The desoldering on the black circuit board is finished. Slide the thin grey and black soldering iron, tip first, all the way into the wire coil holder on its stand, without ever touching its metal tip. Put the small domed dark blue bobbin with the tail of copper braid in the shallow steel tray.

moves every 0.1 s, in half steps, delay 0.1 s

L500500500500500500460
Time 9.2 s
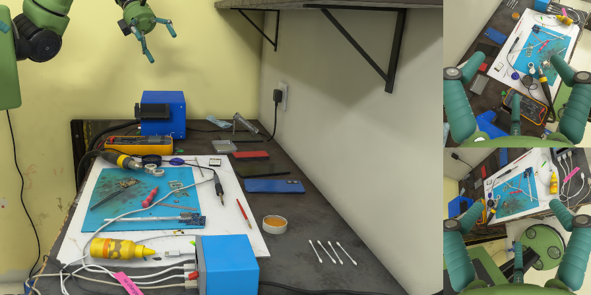C518 R411518405568564537538513408102e344530342 L457521528548560436442467426102e427451505

L504506495499500502460
L513518488500498506460
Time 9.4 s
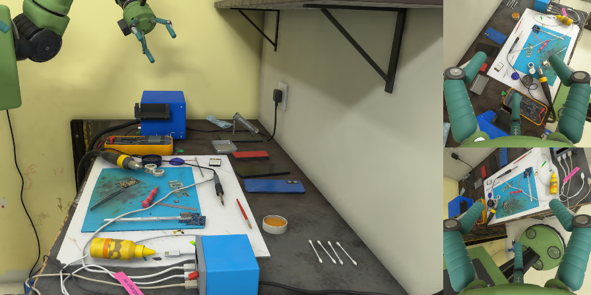C518 R411518405568564537538513408102e344530342 L457521528548560436442467426080e427451505

L530540473498494516460
L547564456497492525468
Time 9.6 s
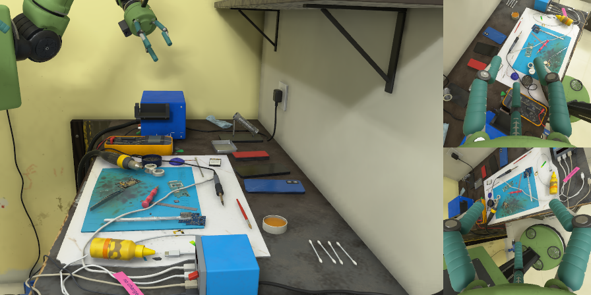C518 R411518405568564537538513408102e344530342 L458524526547561436444465425047e429452503

L560582444494488532500
L568594436494486536500
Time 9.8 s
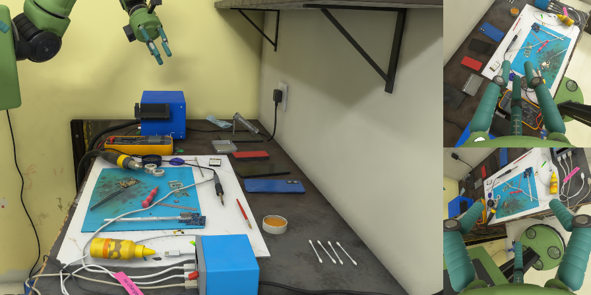C518 R411518405568564537538513408102e344530343 L463530522543564436449459424026e434456500

L571598433494486538500
L572600431494486538500
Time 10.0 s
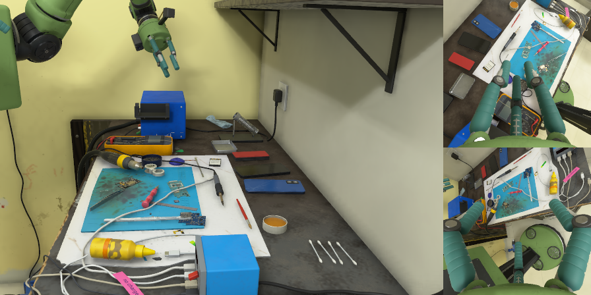C518 R411518405568564537538513408102e344530343 L469538516538567437457452423026e439460495

L572598431494486538500
L572600431495486539500
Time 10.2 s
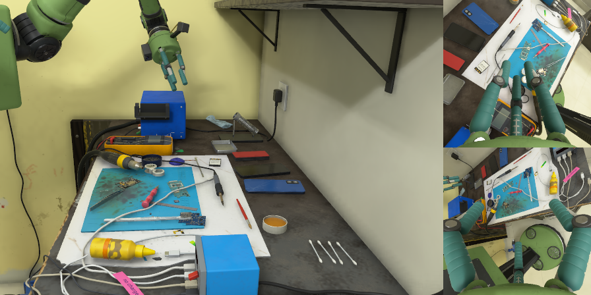C518 R411518405568564537538513408102e344530343 L475547511533570437466446423026e444466492

L574598432495486539500
L574598430494486538500
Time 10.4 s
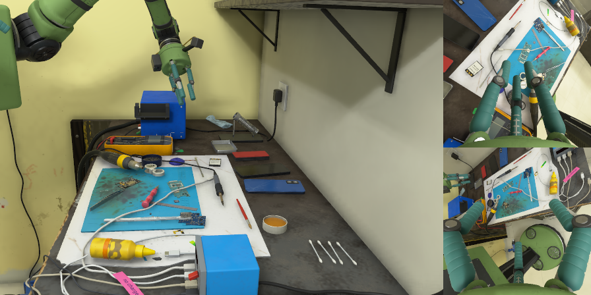C518 R411518405568564537538513408102e344530343 L481555505527573437475442422026e448471488

L574598430494484538500
L574600432494484538500
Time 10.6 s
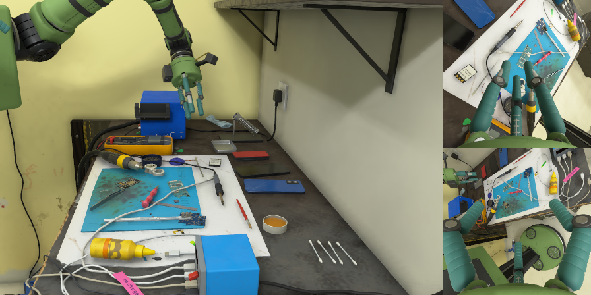C518 R411518405568564537538513408102e344530343 L488563499521574436485438423026e452478486

L570594435494486536500
L564586441495486535500
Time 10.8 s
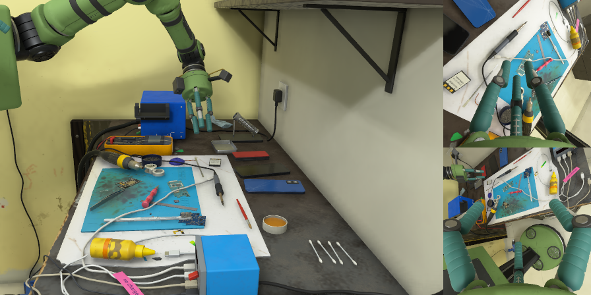C518 R411518405568564537538513408102e344530343 L493572493515575436496436424026e456485484

L551568451496488526500
L537548465497492518500
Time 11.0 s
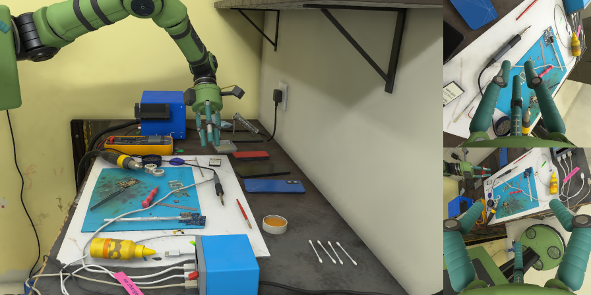C518 R411518405568564537538513408102e344530342 L498579489510576435505435424026e458491484

L523528479498496510500
hold
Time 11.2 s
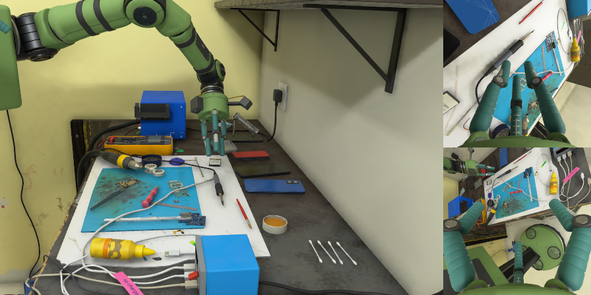C518 R411518405568564537538513408102e344530342 L501582487508576435508434425026e459495484

hold
hold
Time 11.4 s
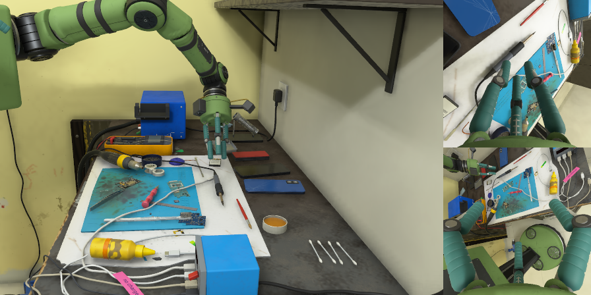C518 R411518405568564537538513408102e344530342 L501582486508576435509435425026e459495484

L500500500
L501506498
L500516494
L500534489
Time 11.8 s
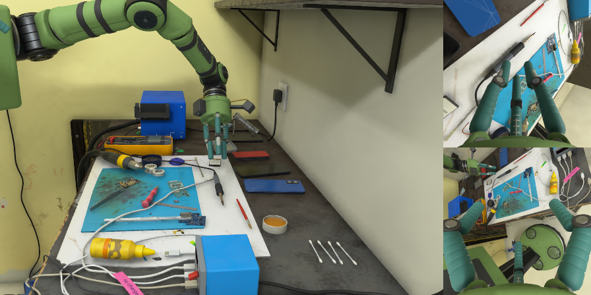C518 R411518405568564537538513408102e344530343 L501583486508576435509435425026e459496483

L501550486
L502558484
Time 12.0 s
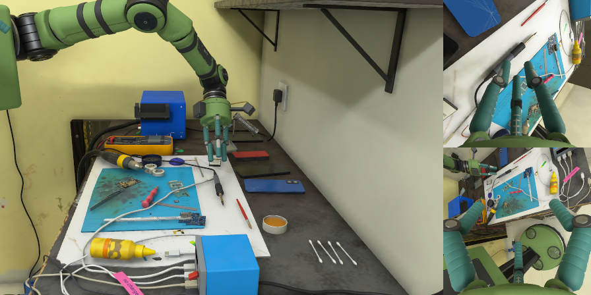C518 R411518405568564537538513408102e344530343 L501586485508576435509435425026e460498483

L503558486e507546492
L502550490500498500500e505546487
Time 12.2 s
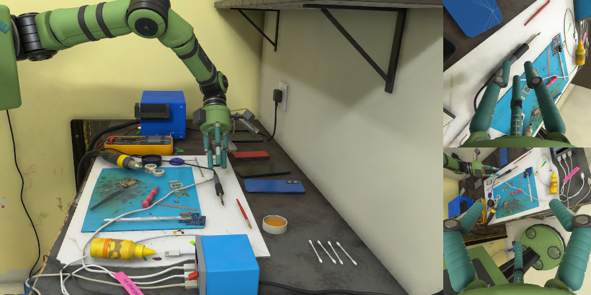C518 R411518405568564537538513408102e344530343 L501591484508576435509434425026e461502483

L500538494e504542489
L500526496
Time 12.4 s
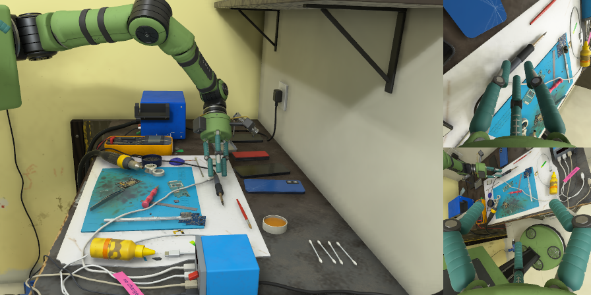C518 R411518405568564537538513408102e344530343 L502595483508576435509434425026e461506482

L500518500
L500510500
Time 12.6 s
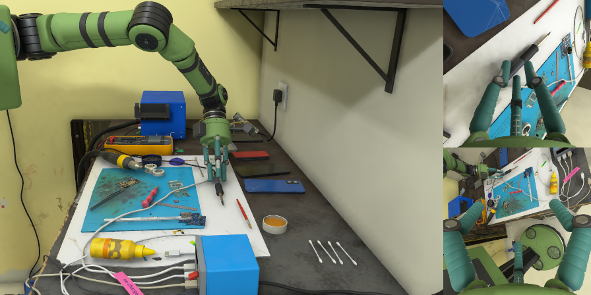C518 R411518405568564537538513408102e344530343 L502597483508575435509434425026e461508482

hold
hold
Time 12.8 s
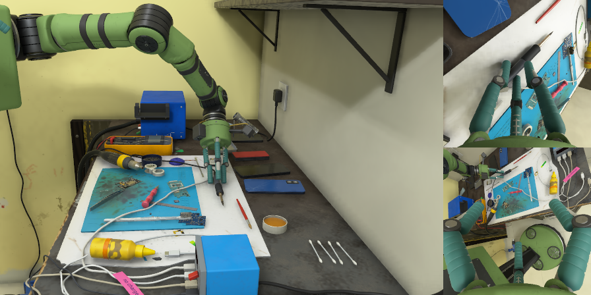C518 R411518405568564537538513408102e344530343 L501597483508575435509434425026e461508482

hold
L500502500500500500474
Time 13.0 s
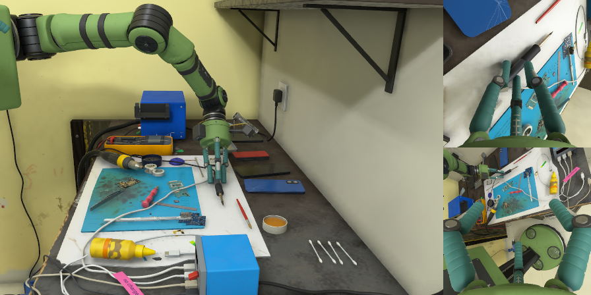C518 R411518405568563537538513408102e344530343 L501597483508575435509434425026e461508482

hold
hold
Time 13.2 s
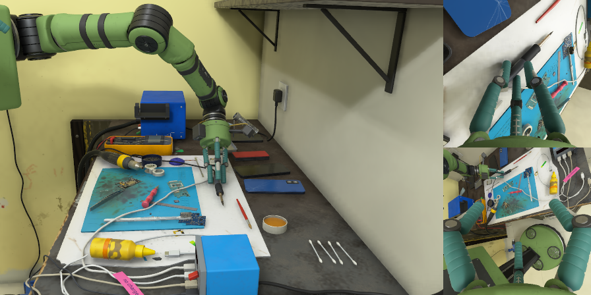C518 R411518405568564537538513408102e344530343 L501598483508575435509434425019e461508482

hold
hold
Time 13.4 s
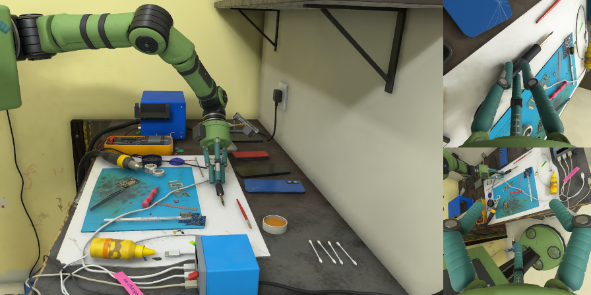C518 R411518405568564537538513408102e344530343 L501598483508575435509434425016e461508482

L500498500
L500488500502498501500
L501472503504496501500
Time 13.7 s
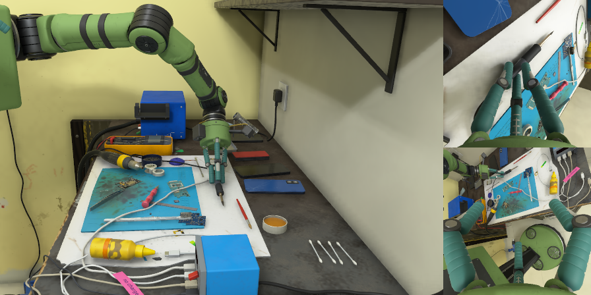C518 R411518405568564537538513408102e344530343 L501597483508575435510434425016e461508482

L500442506506494500500
L497420518511488500500
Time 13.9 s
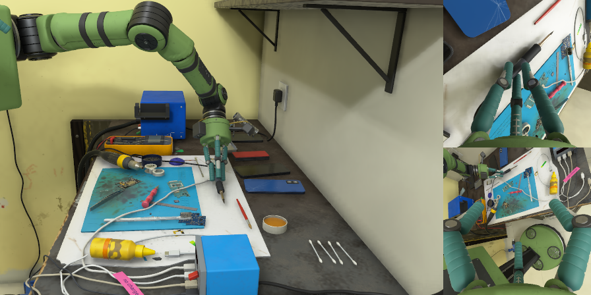C518 R411518405568564537538513408102e344530343 L502594483509577436511436424016e460504480

L491412546519478501500
L484418580525466501500
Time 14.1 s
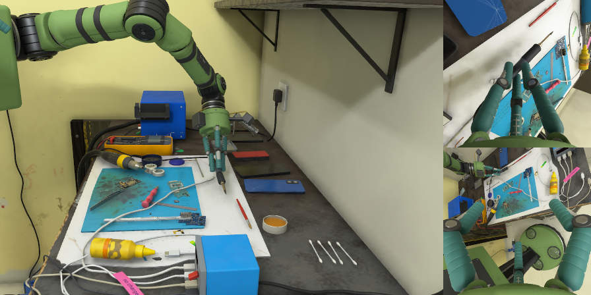C518 R411518405568564537538513408102e344530343 L501586486512579440515439422016e458498478

L479434610531458503500
L476446628535454503500
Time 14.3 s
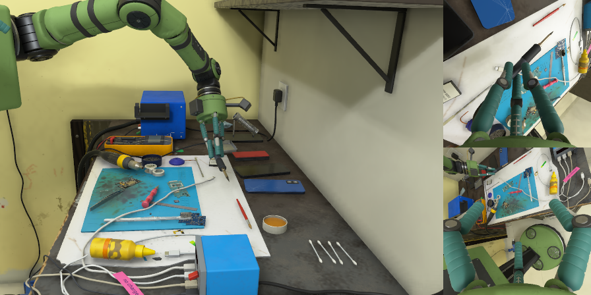C518 R411518405568564537538513408102e344530343 L499580494519584449524446419016e456492476

L474454638539452505500
L473456640540450503500
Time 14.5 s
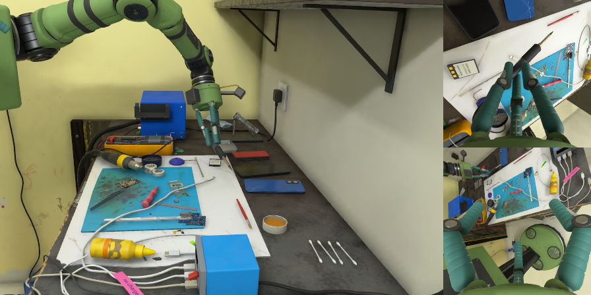C518 R411518405568564537538513408102e344530343 L497576506524589462536455418016e455489475

L471456639540450503500
L471456639540450503500
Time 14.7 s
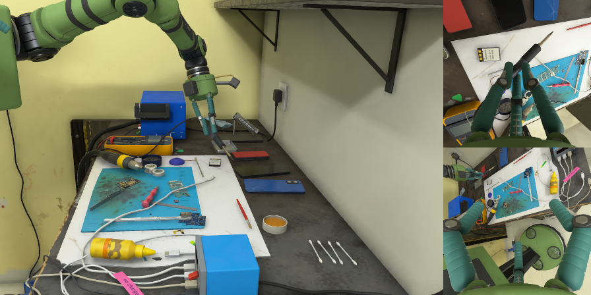C518 R411518405568564537538513408102e344530343 L495572517528593476548465420016e454488474

L471456641540450503500
L471456641540450503500
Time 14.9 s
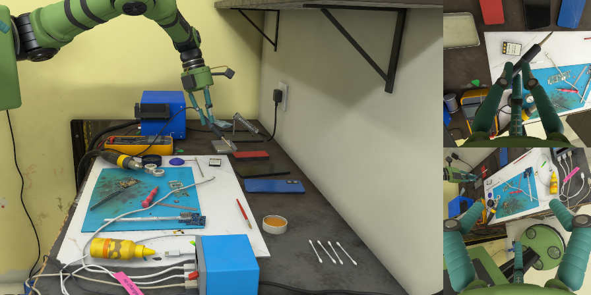C518 R411518405568564537538513408102e344530343 L493568529530595491560474424016e453488473

L470456643540450503500
L471454641540450503500
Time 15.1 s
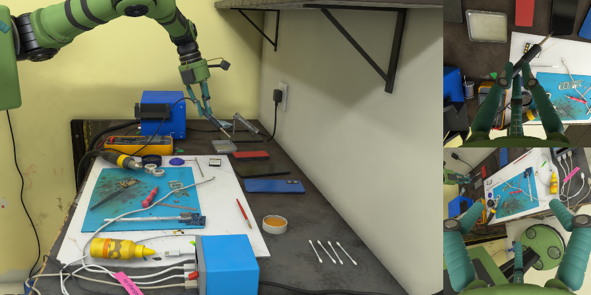C518 R411518405568564537538513408102e344530343 L490565541529595506571483432016e454489474

L471454641539452505500
L471454641540452503500
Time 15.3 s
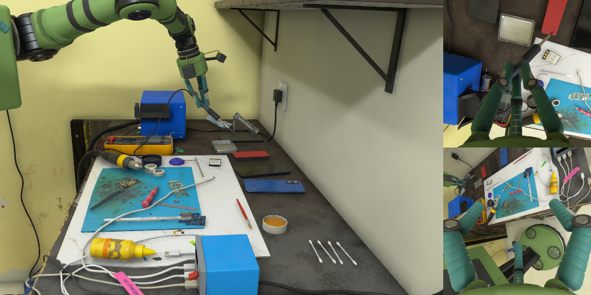C518 R411518405568564537538513408102e344530343 L488562550527595517578489438016e455490474

L472458637540452503500
L480464628538454502500
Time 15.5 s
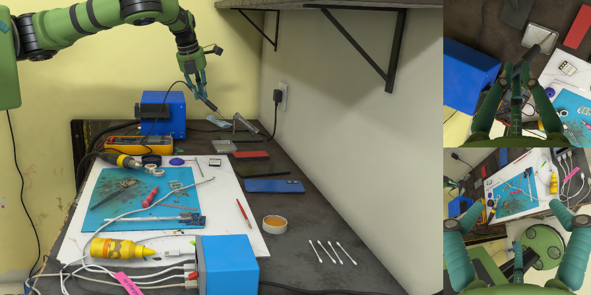C518 R411518405568564537538513408102e344530343 L485557565522591534588497452016e458495477

L501486595527466502500
L520506559517480500500
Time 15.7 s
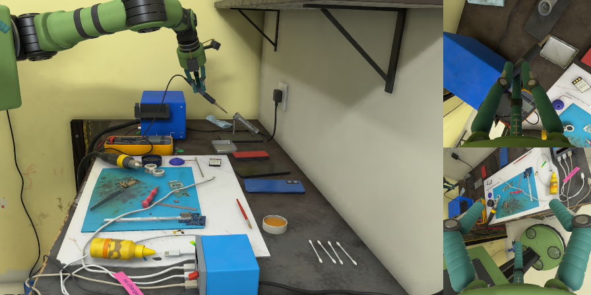C518 R411518405568564537538513408102e344530343 L484555572517588543592501461016e459497479

L528516528508492501500
L523516511
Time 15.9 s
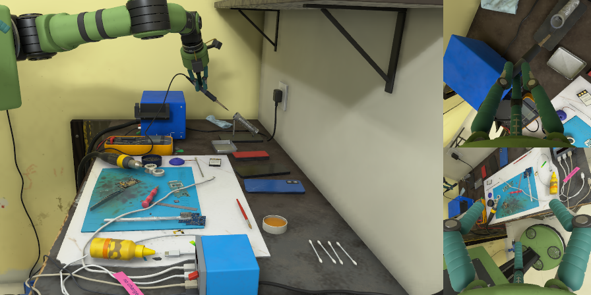C518 R411518405568564537538513408102e344530343 L487556578514586548594503466016e461503482

hold
hold
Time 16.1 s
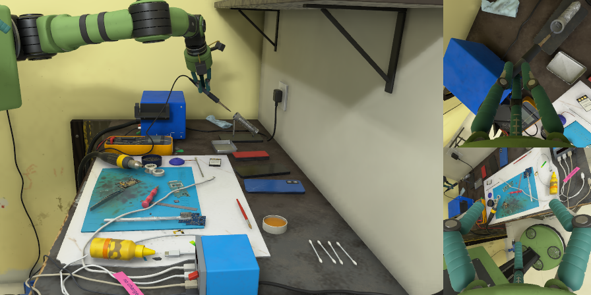C518 R411518405568564537538513408102e344530343 L488557578514586549594504467016e461504483

hold
hold
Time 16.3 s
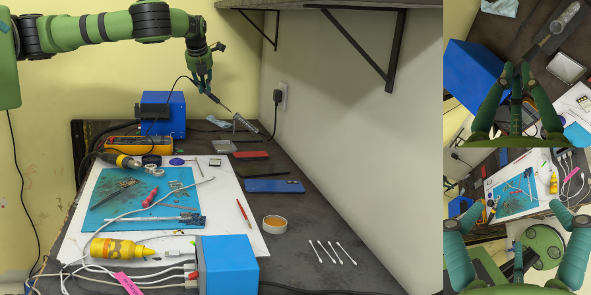C518 R411518405568564537538513408102e344530343 L488557578514586549594504466016e461504483

L504504500
L509506499500498500500
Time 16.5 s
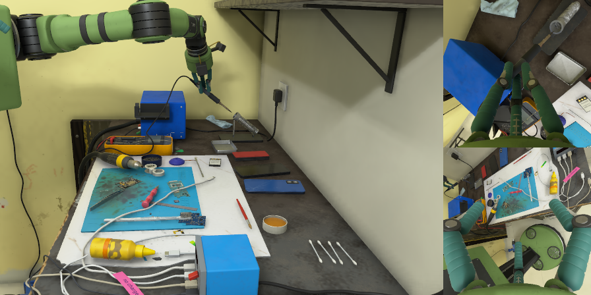C518 R411518405568564537538513408102e344530343 L488557578514586549594504466016e461504483

L519516501503498499500
L527524502503498497500
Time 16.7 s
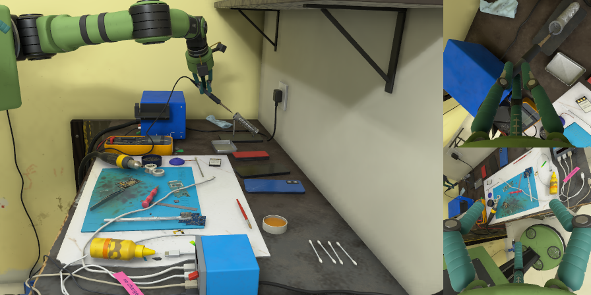C518 R411518405568564537538513408102e344530343 L490558578514586549594504467016e461505483

L537534504502498494500
L543538504501498492500
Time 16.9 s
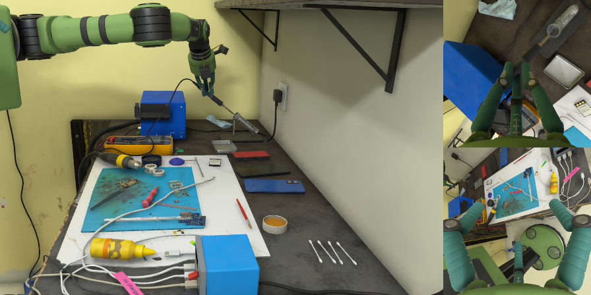C518 R411518405568564537538513408102e344530343 L492561578515585550595503468016e462507484

L545540507501500492500
L541536505501500492500
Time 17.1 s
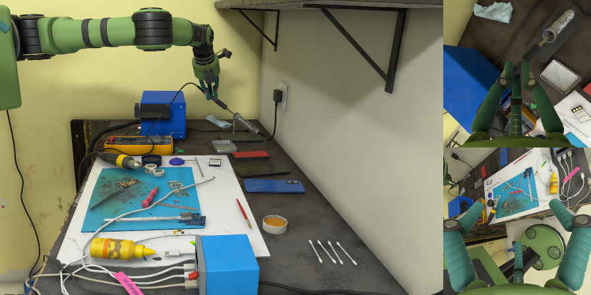C518 R411518405568564537538513408102e344530343 L495564579516585550595501468016e462508484

L531526503
L519516501
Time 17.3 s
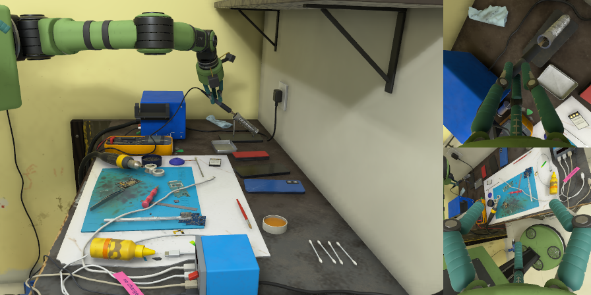C518 R411518405568564537538513408102e344530343 L499567579518584550595499468016e462511486

L511506500
hold
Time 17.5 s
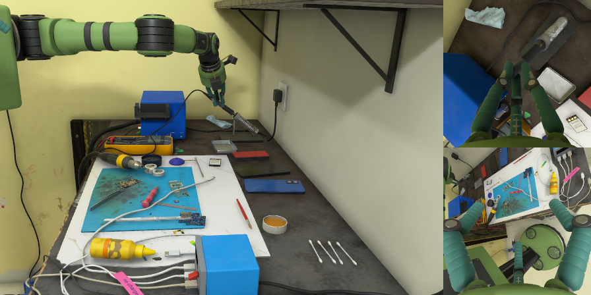C518 R411518405568564537538513408102e344530343 L500568579518584551595499468016e463512486

hold
L500500500
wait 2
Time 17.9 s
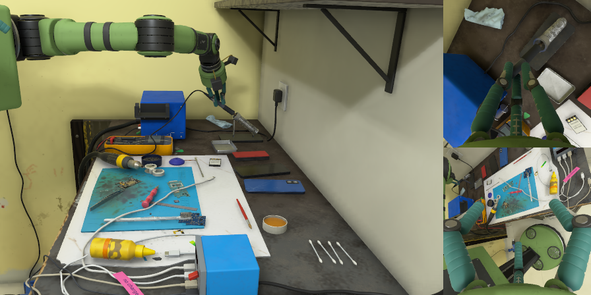C518 R411518405568564537538513408102e344530343 L501568579518584551595499468016e463512487

L502502501
L506506500
L508508501
L508508501
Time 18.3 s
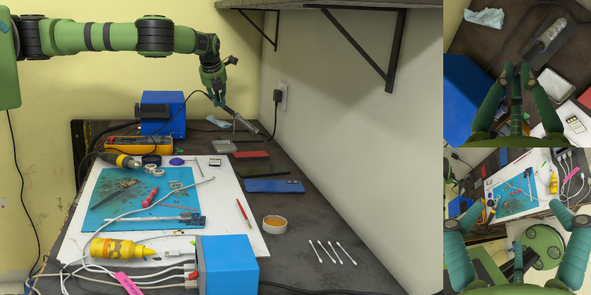C518 R411518405568564537538513408102e344530343 L501569579518584551595499468016e463513487

L506506502
L504506500
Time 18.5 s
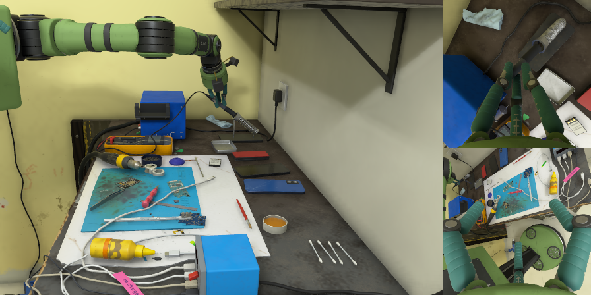C518 R411518405568564537538513408102e344530343 L502569579518584551595499468016e463513487

L503506499
L503506499
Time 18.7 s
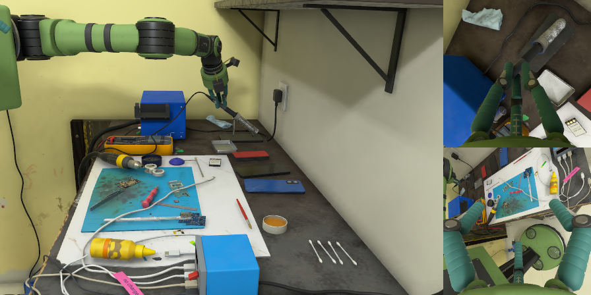C518 R411518405568564537538513408102e344530343 L502570579518584551595499468016e463514487

L506506500501500503500
L510508502500500504500
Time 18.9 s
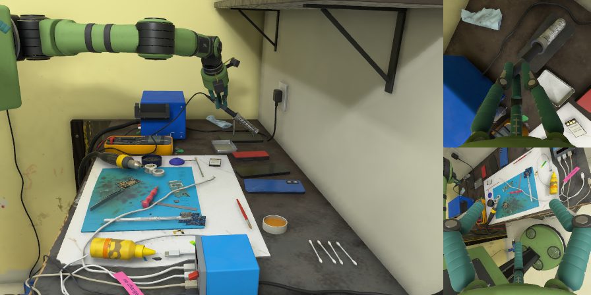C518 R411518405568564537538513408102e344530343 L502570579518584551595498468016e463514487

L518510503500500506500
L525514503499500508500
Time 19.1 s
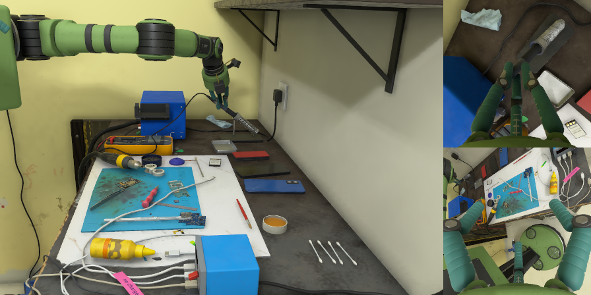C518 R411518405568564537538513408102e344530343 L504571580517584551595500468016e463515489

L528516505499500508500
L528518505500500506500
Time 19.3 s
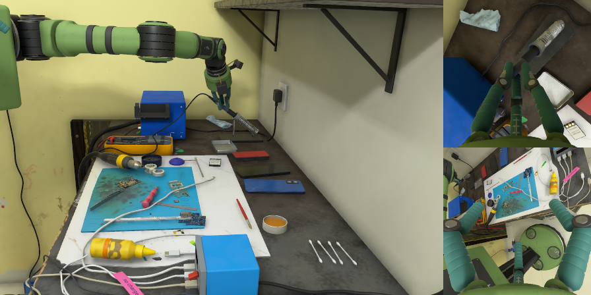C518 R411518405568563537538513408102e344530343 L506572580515585551595502468016e463517491

L523514502
L516512502499500502500
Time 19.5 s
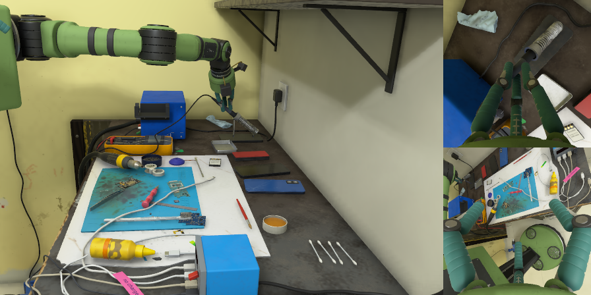C518 R411518405568564537538513408102e344530343 L508573580514585551595504468016e463518493

hold
hold
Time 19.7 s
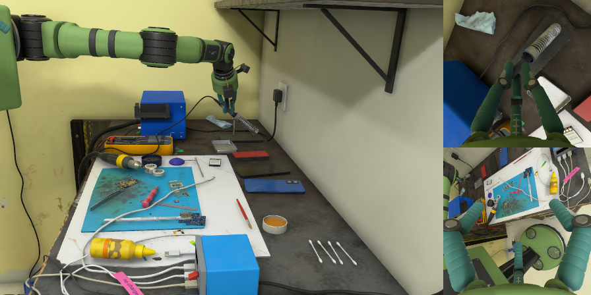C518 R411518405568564537538513408102e344530343 L509574580513585551595504468016e463519494

hold
hold
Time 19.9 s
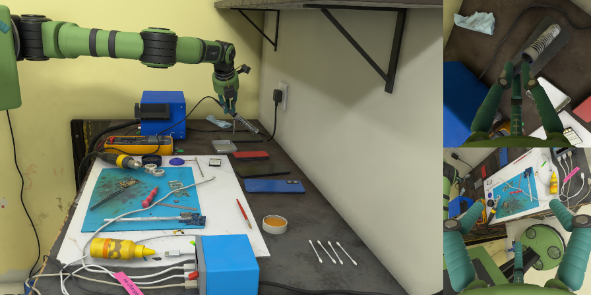C518 R411518405568564537538513408102e344530343 L510574580513585550595504468016e463519494

Le501488503
Le502472505
Re498498499 Le501456509
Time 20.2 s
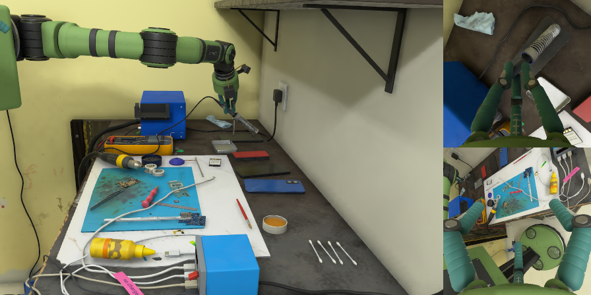C518 R411518405568564537538513408102e344530343 L510574580513585551595504468016e464517494

Le501452513
L502502501500500500540e497452512
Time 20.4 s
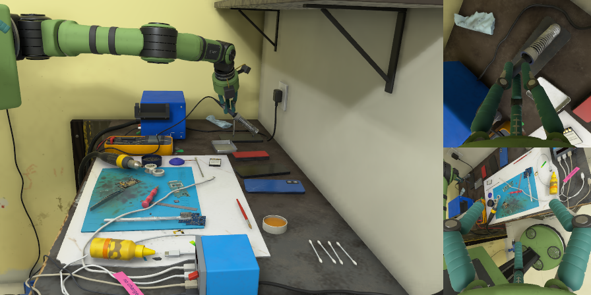C518 R411518405568564537538513408102e344530342 L510574580513585551595504468016e464513494

L502502501500500500540e498468510
L502502501500500500540e500486506
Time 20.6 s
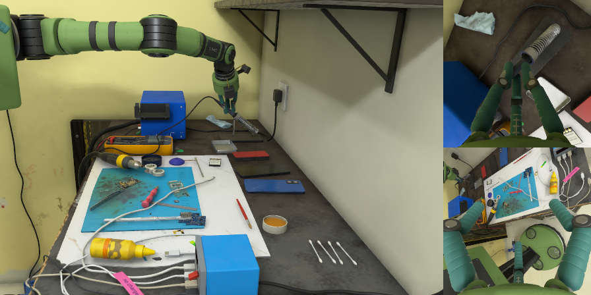C518 R411518405568564537538513408102e344530342 L510574580513585551595504469024e463510496

L500500500500502500534
L500498500
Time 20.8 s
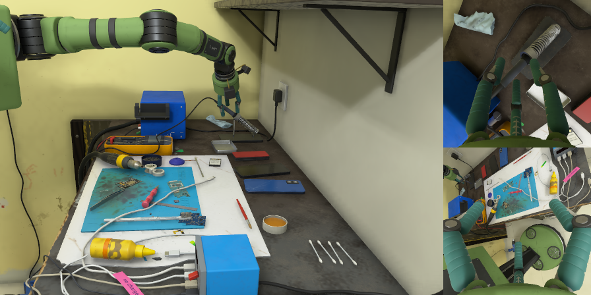C518 R411518405568564537538513408102e344530342 L510575580513585551595504468065e463509496

hold
L501496498
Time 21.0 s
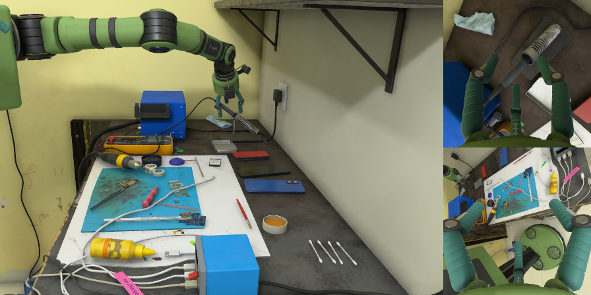C518 R411518405568564537538513408102e344530342 L510575580513585551595504468067e463509496

L498488493
L495476481
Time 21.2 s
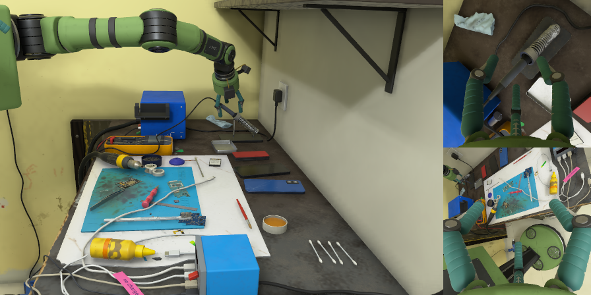C518 R411518405568564537538513408102e344530342 L510574580513585551595504468067e463509495

L485460462499504502500
L472458440501510503500
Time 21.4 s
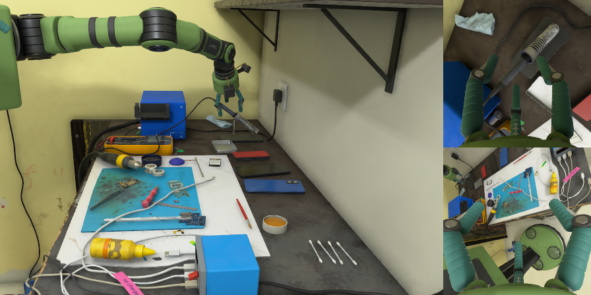C518 R411518405568564537538513408102e344530342 L509572579513585551594504468067e463507492

L455476418502520505500
L442500402505530509500
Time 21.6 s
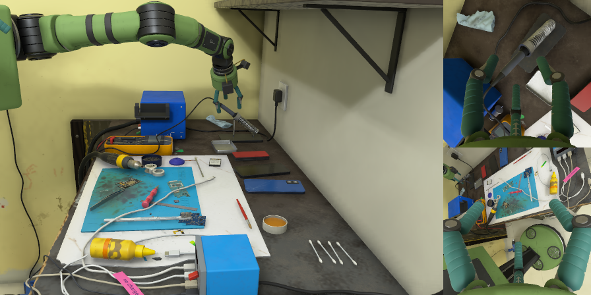C518 R411518405568564537538513408102e344530342 L507568573515585550593505464067e461502485

L432518394506538513500
L429524391506540513500
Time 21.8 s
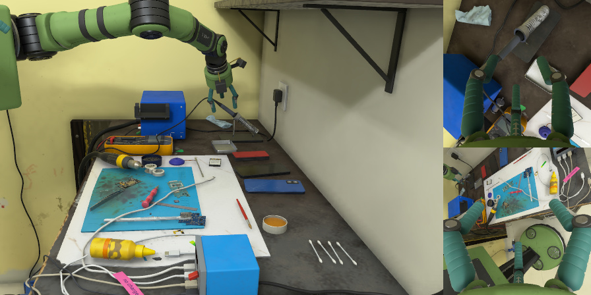C518 R411518405568564537538513408102e344530342 L502569565517585550589508456067e458497477

L427528390506542513500
L427528390506542513500
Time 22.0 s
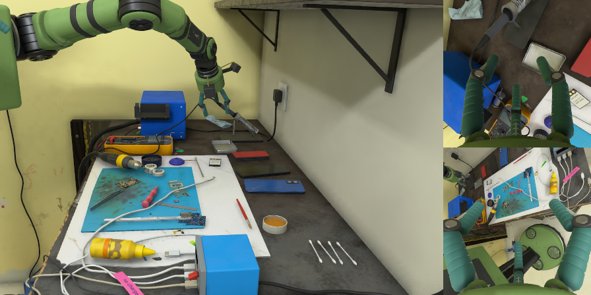C518 R411518405568564537538513408102e344530342 L496571556521585549583511446067e454491470

L427528390505542515500
L427528390505542515500
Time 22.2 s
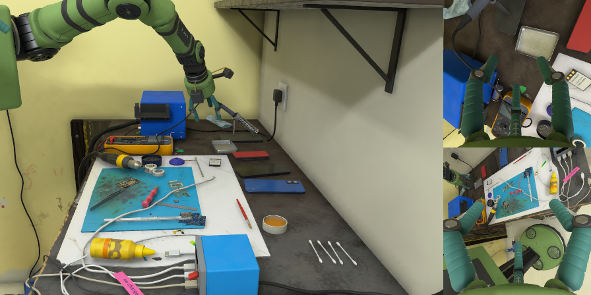C518 R411518405568564537538513408102e344530342 L490573546524584548575515436067e449485466

L427528390505542515500
L429528395506540513500e438514407
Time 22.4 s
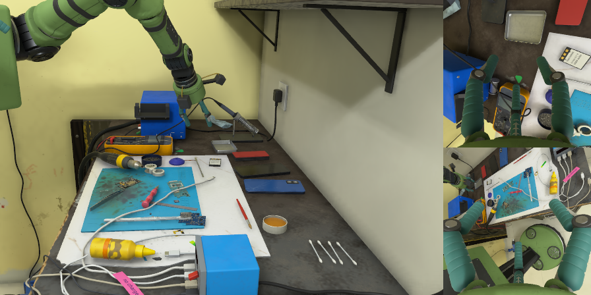C518 R411518405568564537538513408102e344530342 L486575539526585547569518430067e446483463

L435526404504538512500e437530404
L444522418503532510500e439530420
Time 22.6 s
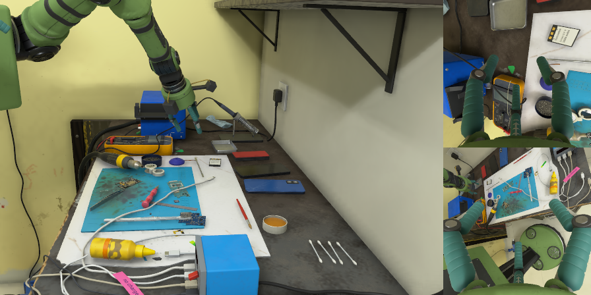C518 R411518405568564537538513408102e344530342 L478578528528585544557523421067e438485451

L459518439502524507500e452524442
L474512462500514504500e467516463
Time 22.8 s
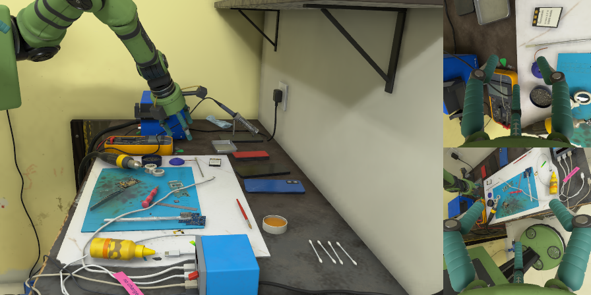C518 R411518405568564537538513408102e344530342 L474579522530585543550524417067e435487448

L488506480501508503500e483508483
Le494502493
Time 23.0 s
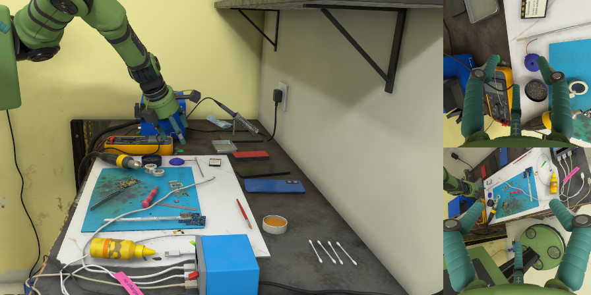C518 R411518405568564537538513408102e344530342 L471580518531585542545526415067e432489444

L499502497
hold
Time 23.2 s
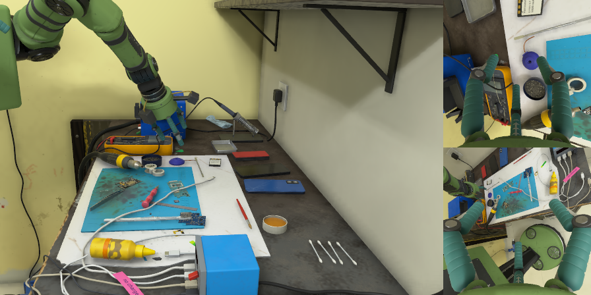C518 R411518405568564537538513408102e344530342 L471580517531585542544526414067e431489443

hold
L503510503
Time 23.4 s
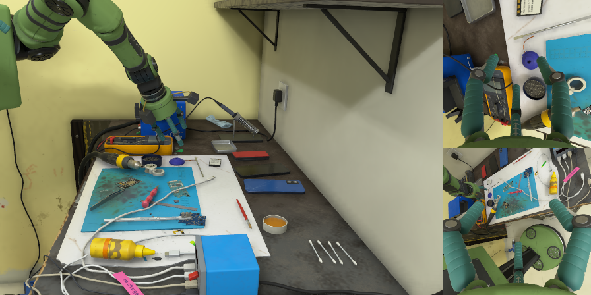C518 R411518405568564537538513408102e344530342 L471581517531585542544526414067e431489443

L505524504
L507548509
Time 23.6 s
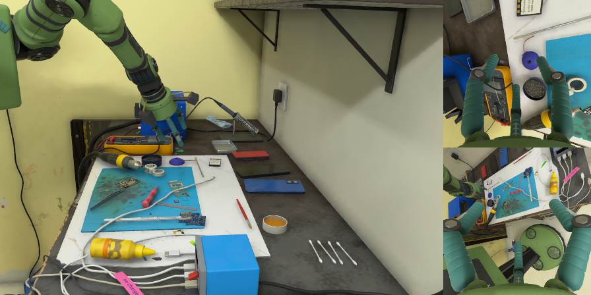C518 R411518405568564537538513408102e344530342 L471582518531586542544526414067e432491443

L509568514
L509572514
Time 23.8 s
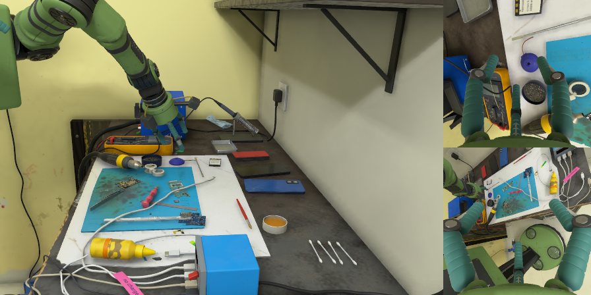C518 R411518405568564537538513408102e344530342 L472587519531586542544526414067e434497442

L509564514e525570503
L507546509e519544507
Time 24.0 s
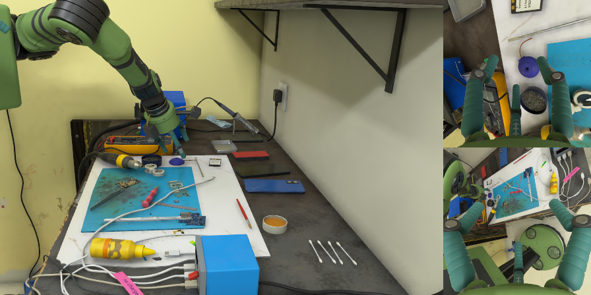C518 R411518405568564537538513408102e344530342 L473593520531586542544526414067e436504442

L503530508e514526508
Le506514502
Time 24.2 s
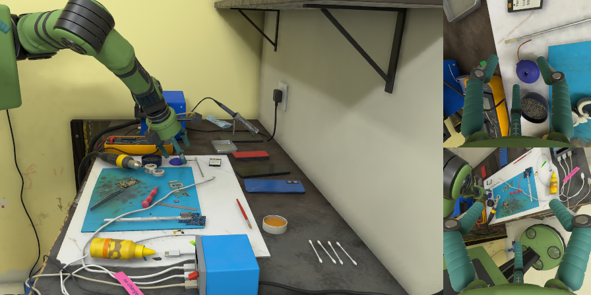C518 R411518405568564537538513408102e344530342 L473596521531586542544526414067e438507443

hold
L500502500
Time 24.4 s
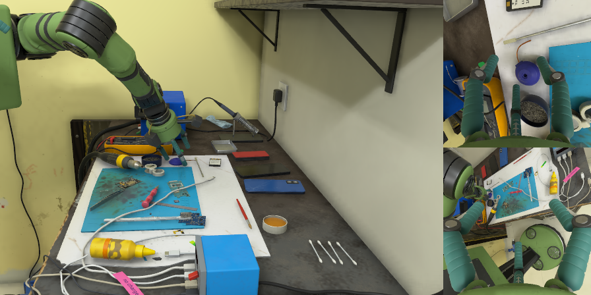C518 R411518405568564537538513408102e344530342 L473597521531586542544526414067e438508443

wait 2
L500502500500500500460
L501502498500500500460
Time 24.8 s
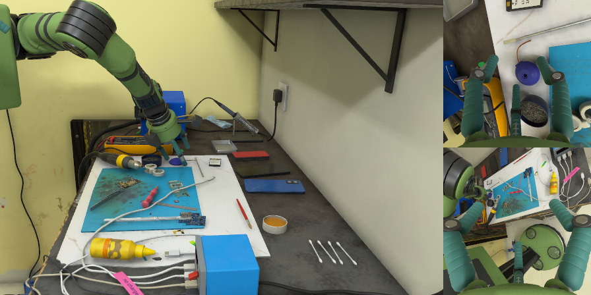C518 R411518405568564537538513408102e344530342 L473597521531586542544526414067e438508443

L503502499500500500460
L502502501500500500460
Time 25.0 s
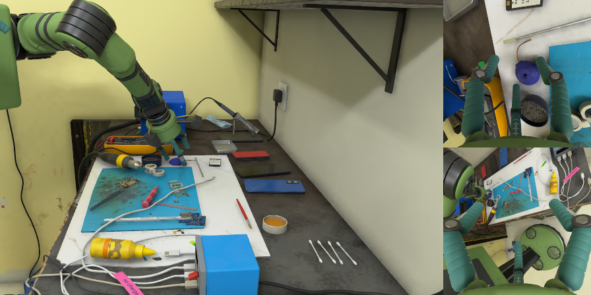C518 R411518405568564537538513408102e344530342 L473597521531586542544526414053e438508443

L502502501500500500490
L502500501500500500490
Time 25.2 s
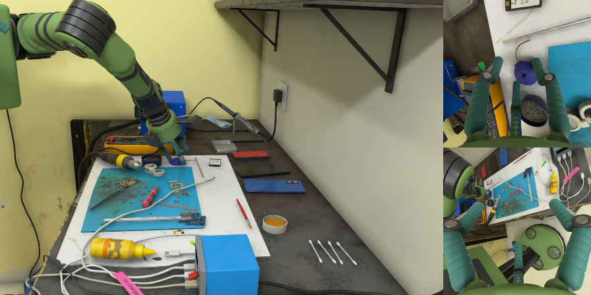C518 R411518405568564537538513408102e344530342 L473597521531586541544526414052e438508443

L502490501500502500490
L501474503
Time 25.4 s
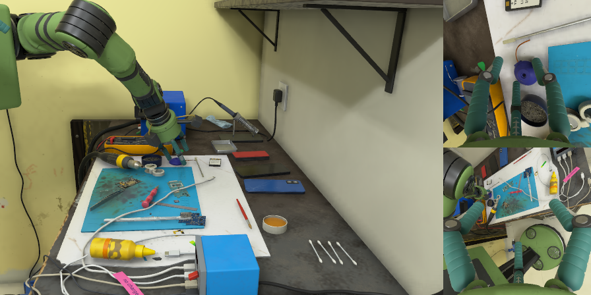C518 R411518405568564537538513408102e344530342 L473597521531586541543526414052e438507443

L506446507500508500500
L515428517500514500500
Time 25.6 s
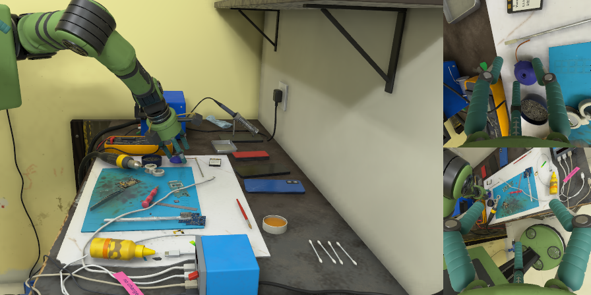C518 R411518405568564537538513408102e344530342 L473593521531586541542526413052e437505443

L540436541500528500500e528474532
L563458565500542500500e560506562
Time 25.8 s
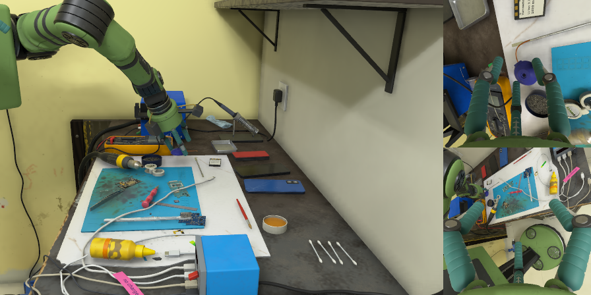C518 R411518405568564537538513408102e344530342 L475588522533586540539526411052e437503443

L582482586500552500500e582532586
L592492594501556498500e588544605
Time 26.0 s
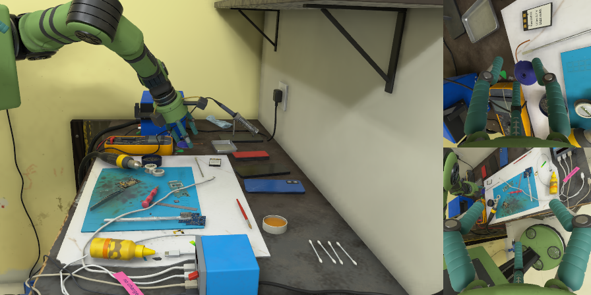C518 R411518405568563537538513408102e344530342 L482585530539586533523526406052e445503451

L592496598501556498500e583544616
L591496598501558498500e574540623
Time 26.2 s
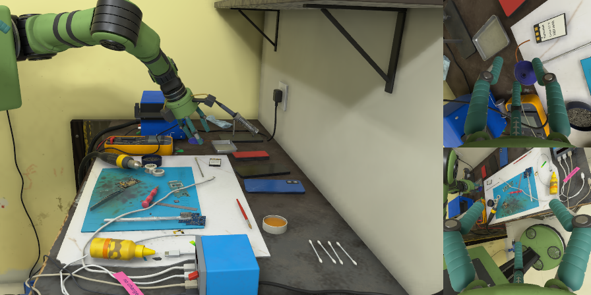C518 R411518405568564537538513408102e344530342 L490585538544586526508525404052e452507460

L589498595501556498500e563536634
L583502589501554498500e550536631
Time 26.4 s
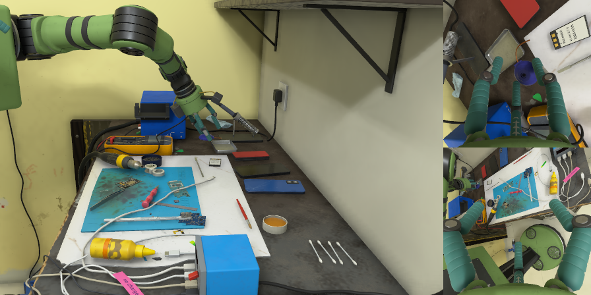C518 R411518405568563537538513408102e344530342 L498584546547586519491525404052e458510471

L567514571501542498500e533534607
L544524547501530498500e520534576
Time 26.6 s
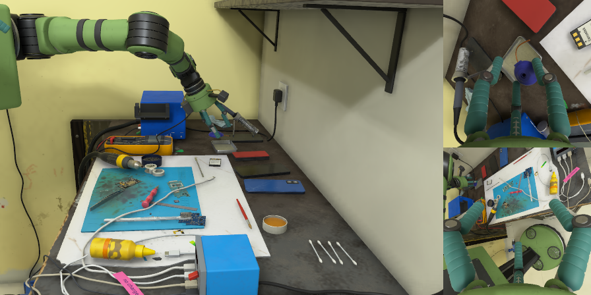C518 R411518405568563537538513408102e344530342 L503585551549586513481525405052e460511477

L525526525e509526542
L512522509e505516521
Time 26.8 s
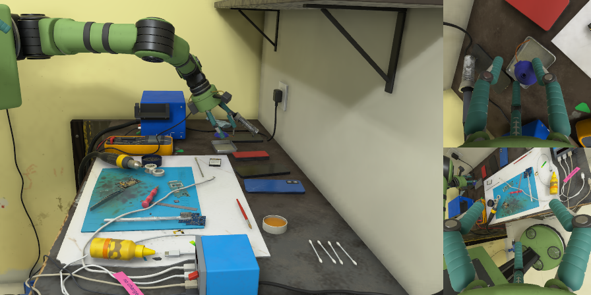C518 R411518405568564537538513408102e344530342 L507587556551586509472526407052e463515486

L504514501
hold
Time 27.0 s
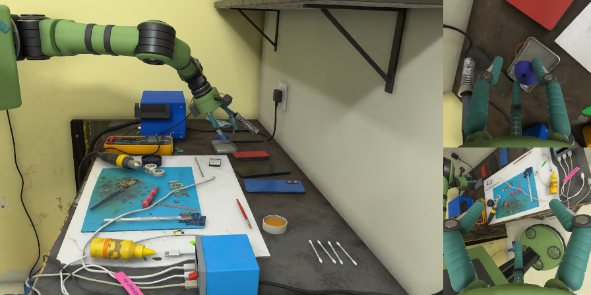C518 R411518405568564537538513408102e344530342 L507589556551586508472526408052e463516487

hold
hold
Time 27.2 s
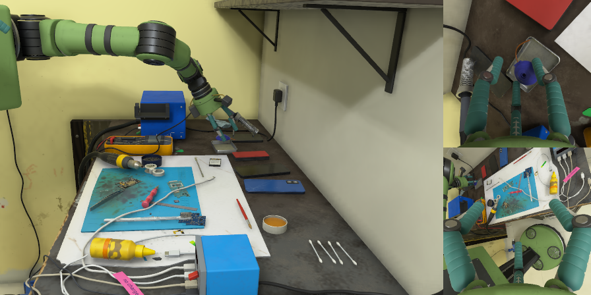C518 R411518405568564537538513408102e344530342 L507589556551586508472526408052e463516487

L501506498500502500500
L501512498
L502522501500504500500
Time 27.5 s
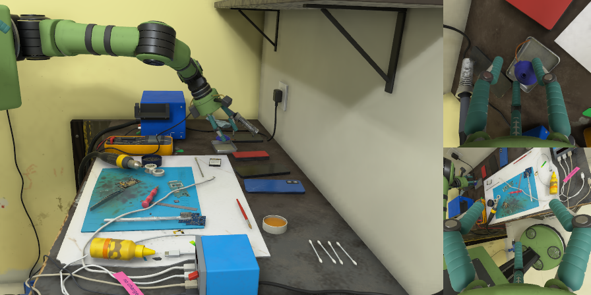C518 R411518405568564537538513408102e344530342 L507590556551586508471526408052e463516487

L502528501500506500500
L502530501
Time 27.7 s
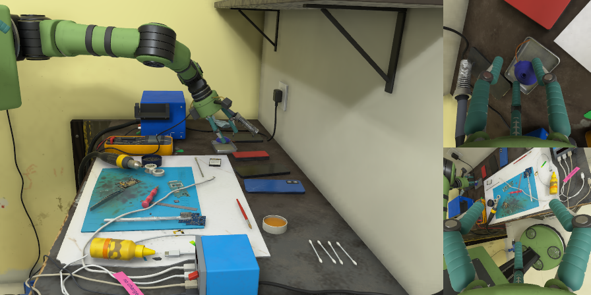C518 R411518405568564537538513408102e344530342 L508592556551586507470526408052e463518488

L500528500
L500520500
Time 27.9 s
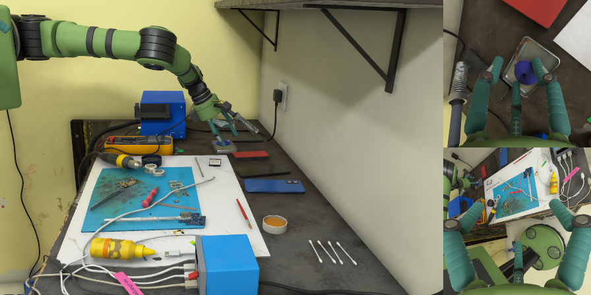C518 R411518405568564537538513408102e344530342 L508595556551586507469526409052e463520489

L500514500
hold
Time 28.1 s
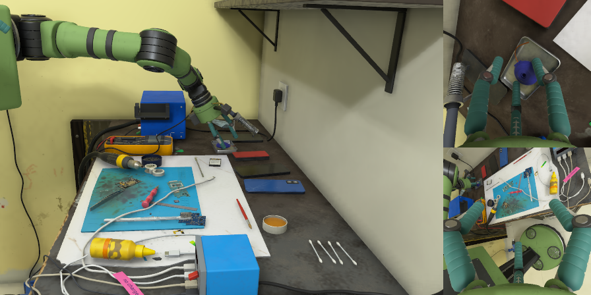C518 R411518405568564537538513408102e344530342 L508596556551586507469526409052e463520489

L499504502
hold
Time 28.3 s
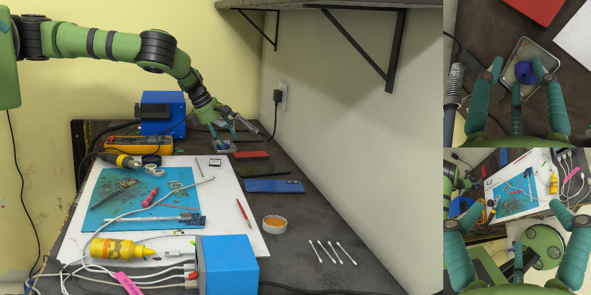C518 R411518405568564537538513408102e344530342 L508596556551586507469526409052e463521489

hold
hold
L500500500500500500510
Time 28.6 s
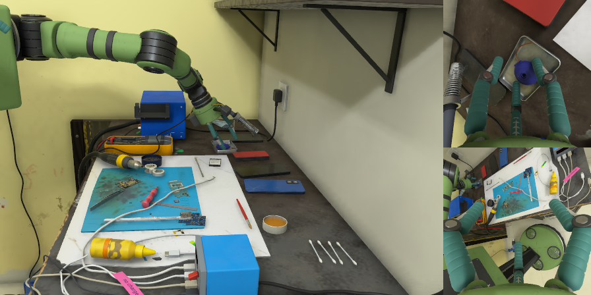C518 R411518405568564537538513408102e344530342 L508597556551586507469526409052e463521489

L500500500500500500506
hold
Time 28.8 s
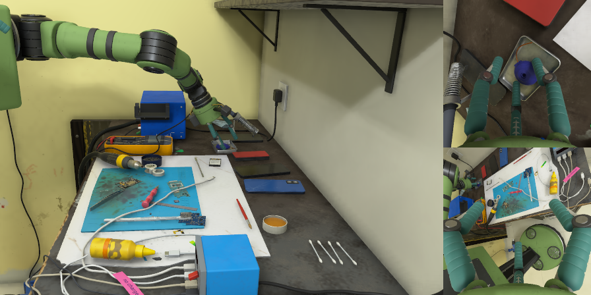C518 R411518405568564537538513408102e344530342 L508597556551586507469526409062e463521489

hold
hold
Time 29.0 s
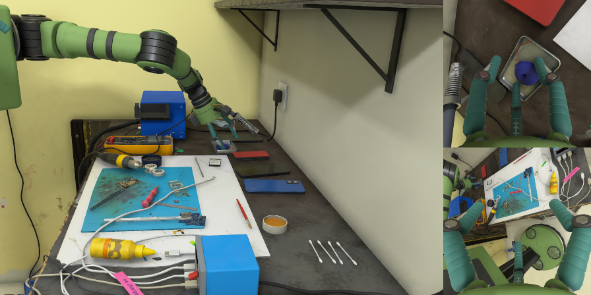C518 R411518405568564537538513408102e344530342 L508597556551586507469526409058e463521489

hold
L500494500
L500484500
L499468497
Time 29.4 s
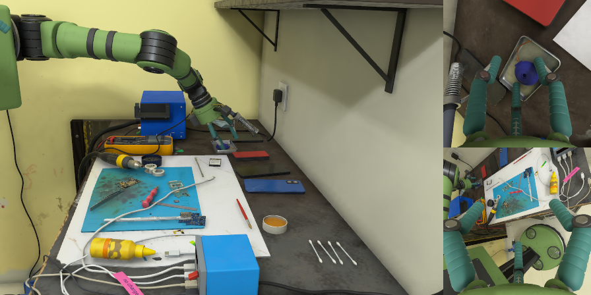C518 R411518405568564537538513408102e344530342 L508596556551586507469526409058e463520489

L496452494
L485432483
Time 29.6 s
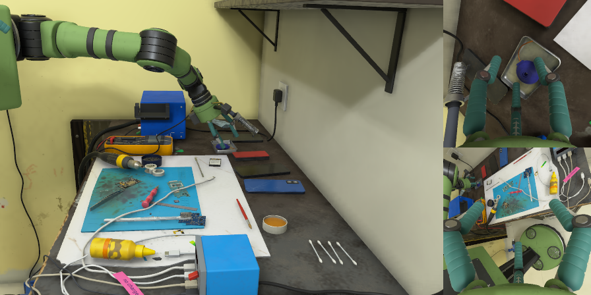C518 R411518405568564537538513408102e344530342 L507594556551586507469526409058e463520489

L476416473e492442460
L469412469e489438457
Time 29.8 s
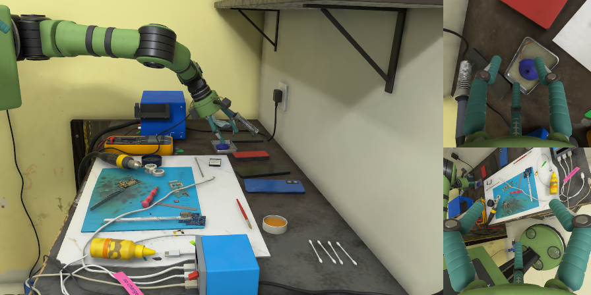C518 R411518405568564537538513408102e344530342 L506588555551586507469526409058e462514485

L469420469e487444461
L475438475
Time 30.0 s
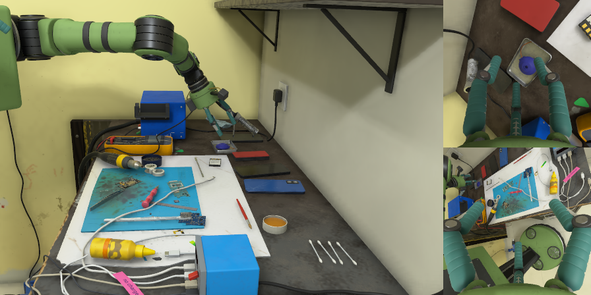C518 R411518405568564537538513408102e344530342 L504580552551586507469526409058e461509481

L483460483
L491478490
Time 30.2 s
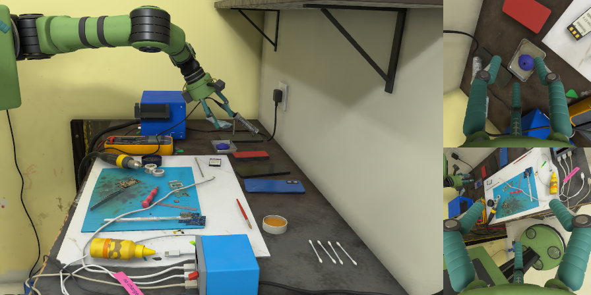C518 R411518405568564537538513408102e344530342 L501575550551586507469526409058e460506479

hold
hold
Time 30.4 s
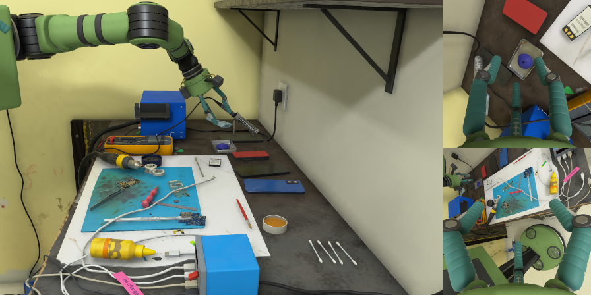C518 R411518405568564537538513408102e344530342 L501573549551586507469526409058e460505478

hold
hold
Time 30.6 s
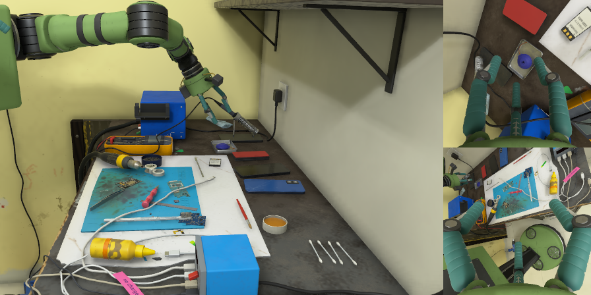C518 R411518405568564537538513408102e344530342 L501573549551586507469526409058e460505478

hold
hold
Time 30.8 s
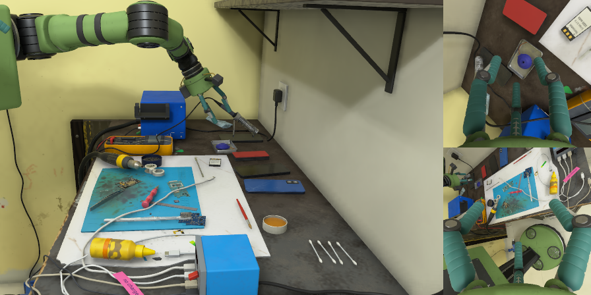C518 R411518405568564537538513408102e344530342 L501573549551586507469526409058e460505478

hold
hold
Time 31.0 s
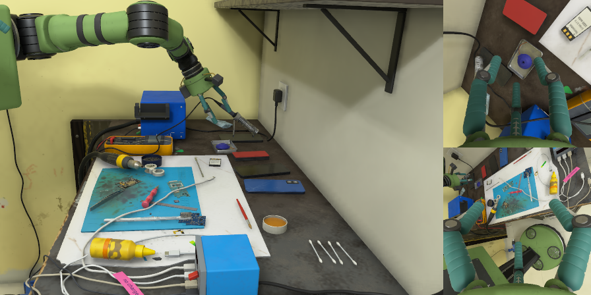C518 R411518405568564537538513408102e344530342 L501573549551586507469526409058e460505478

hold
hold
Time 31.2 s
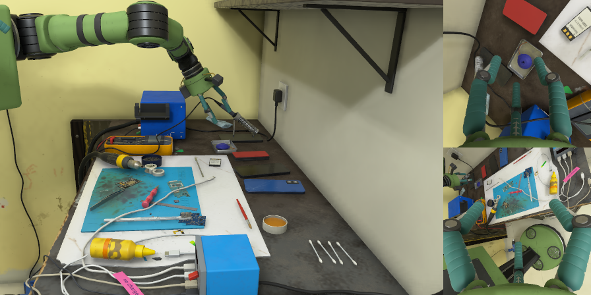C518 R411518405568564537538513408102e344530342 L501573549551586507469526409058e460505478

done
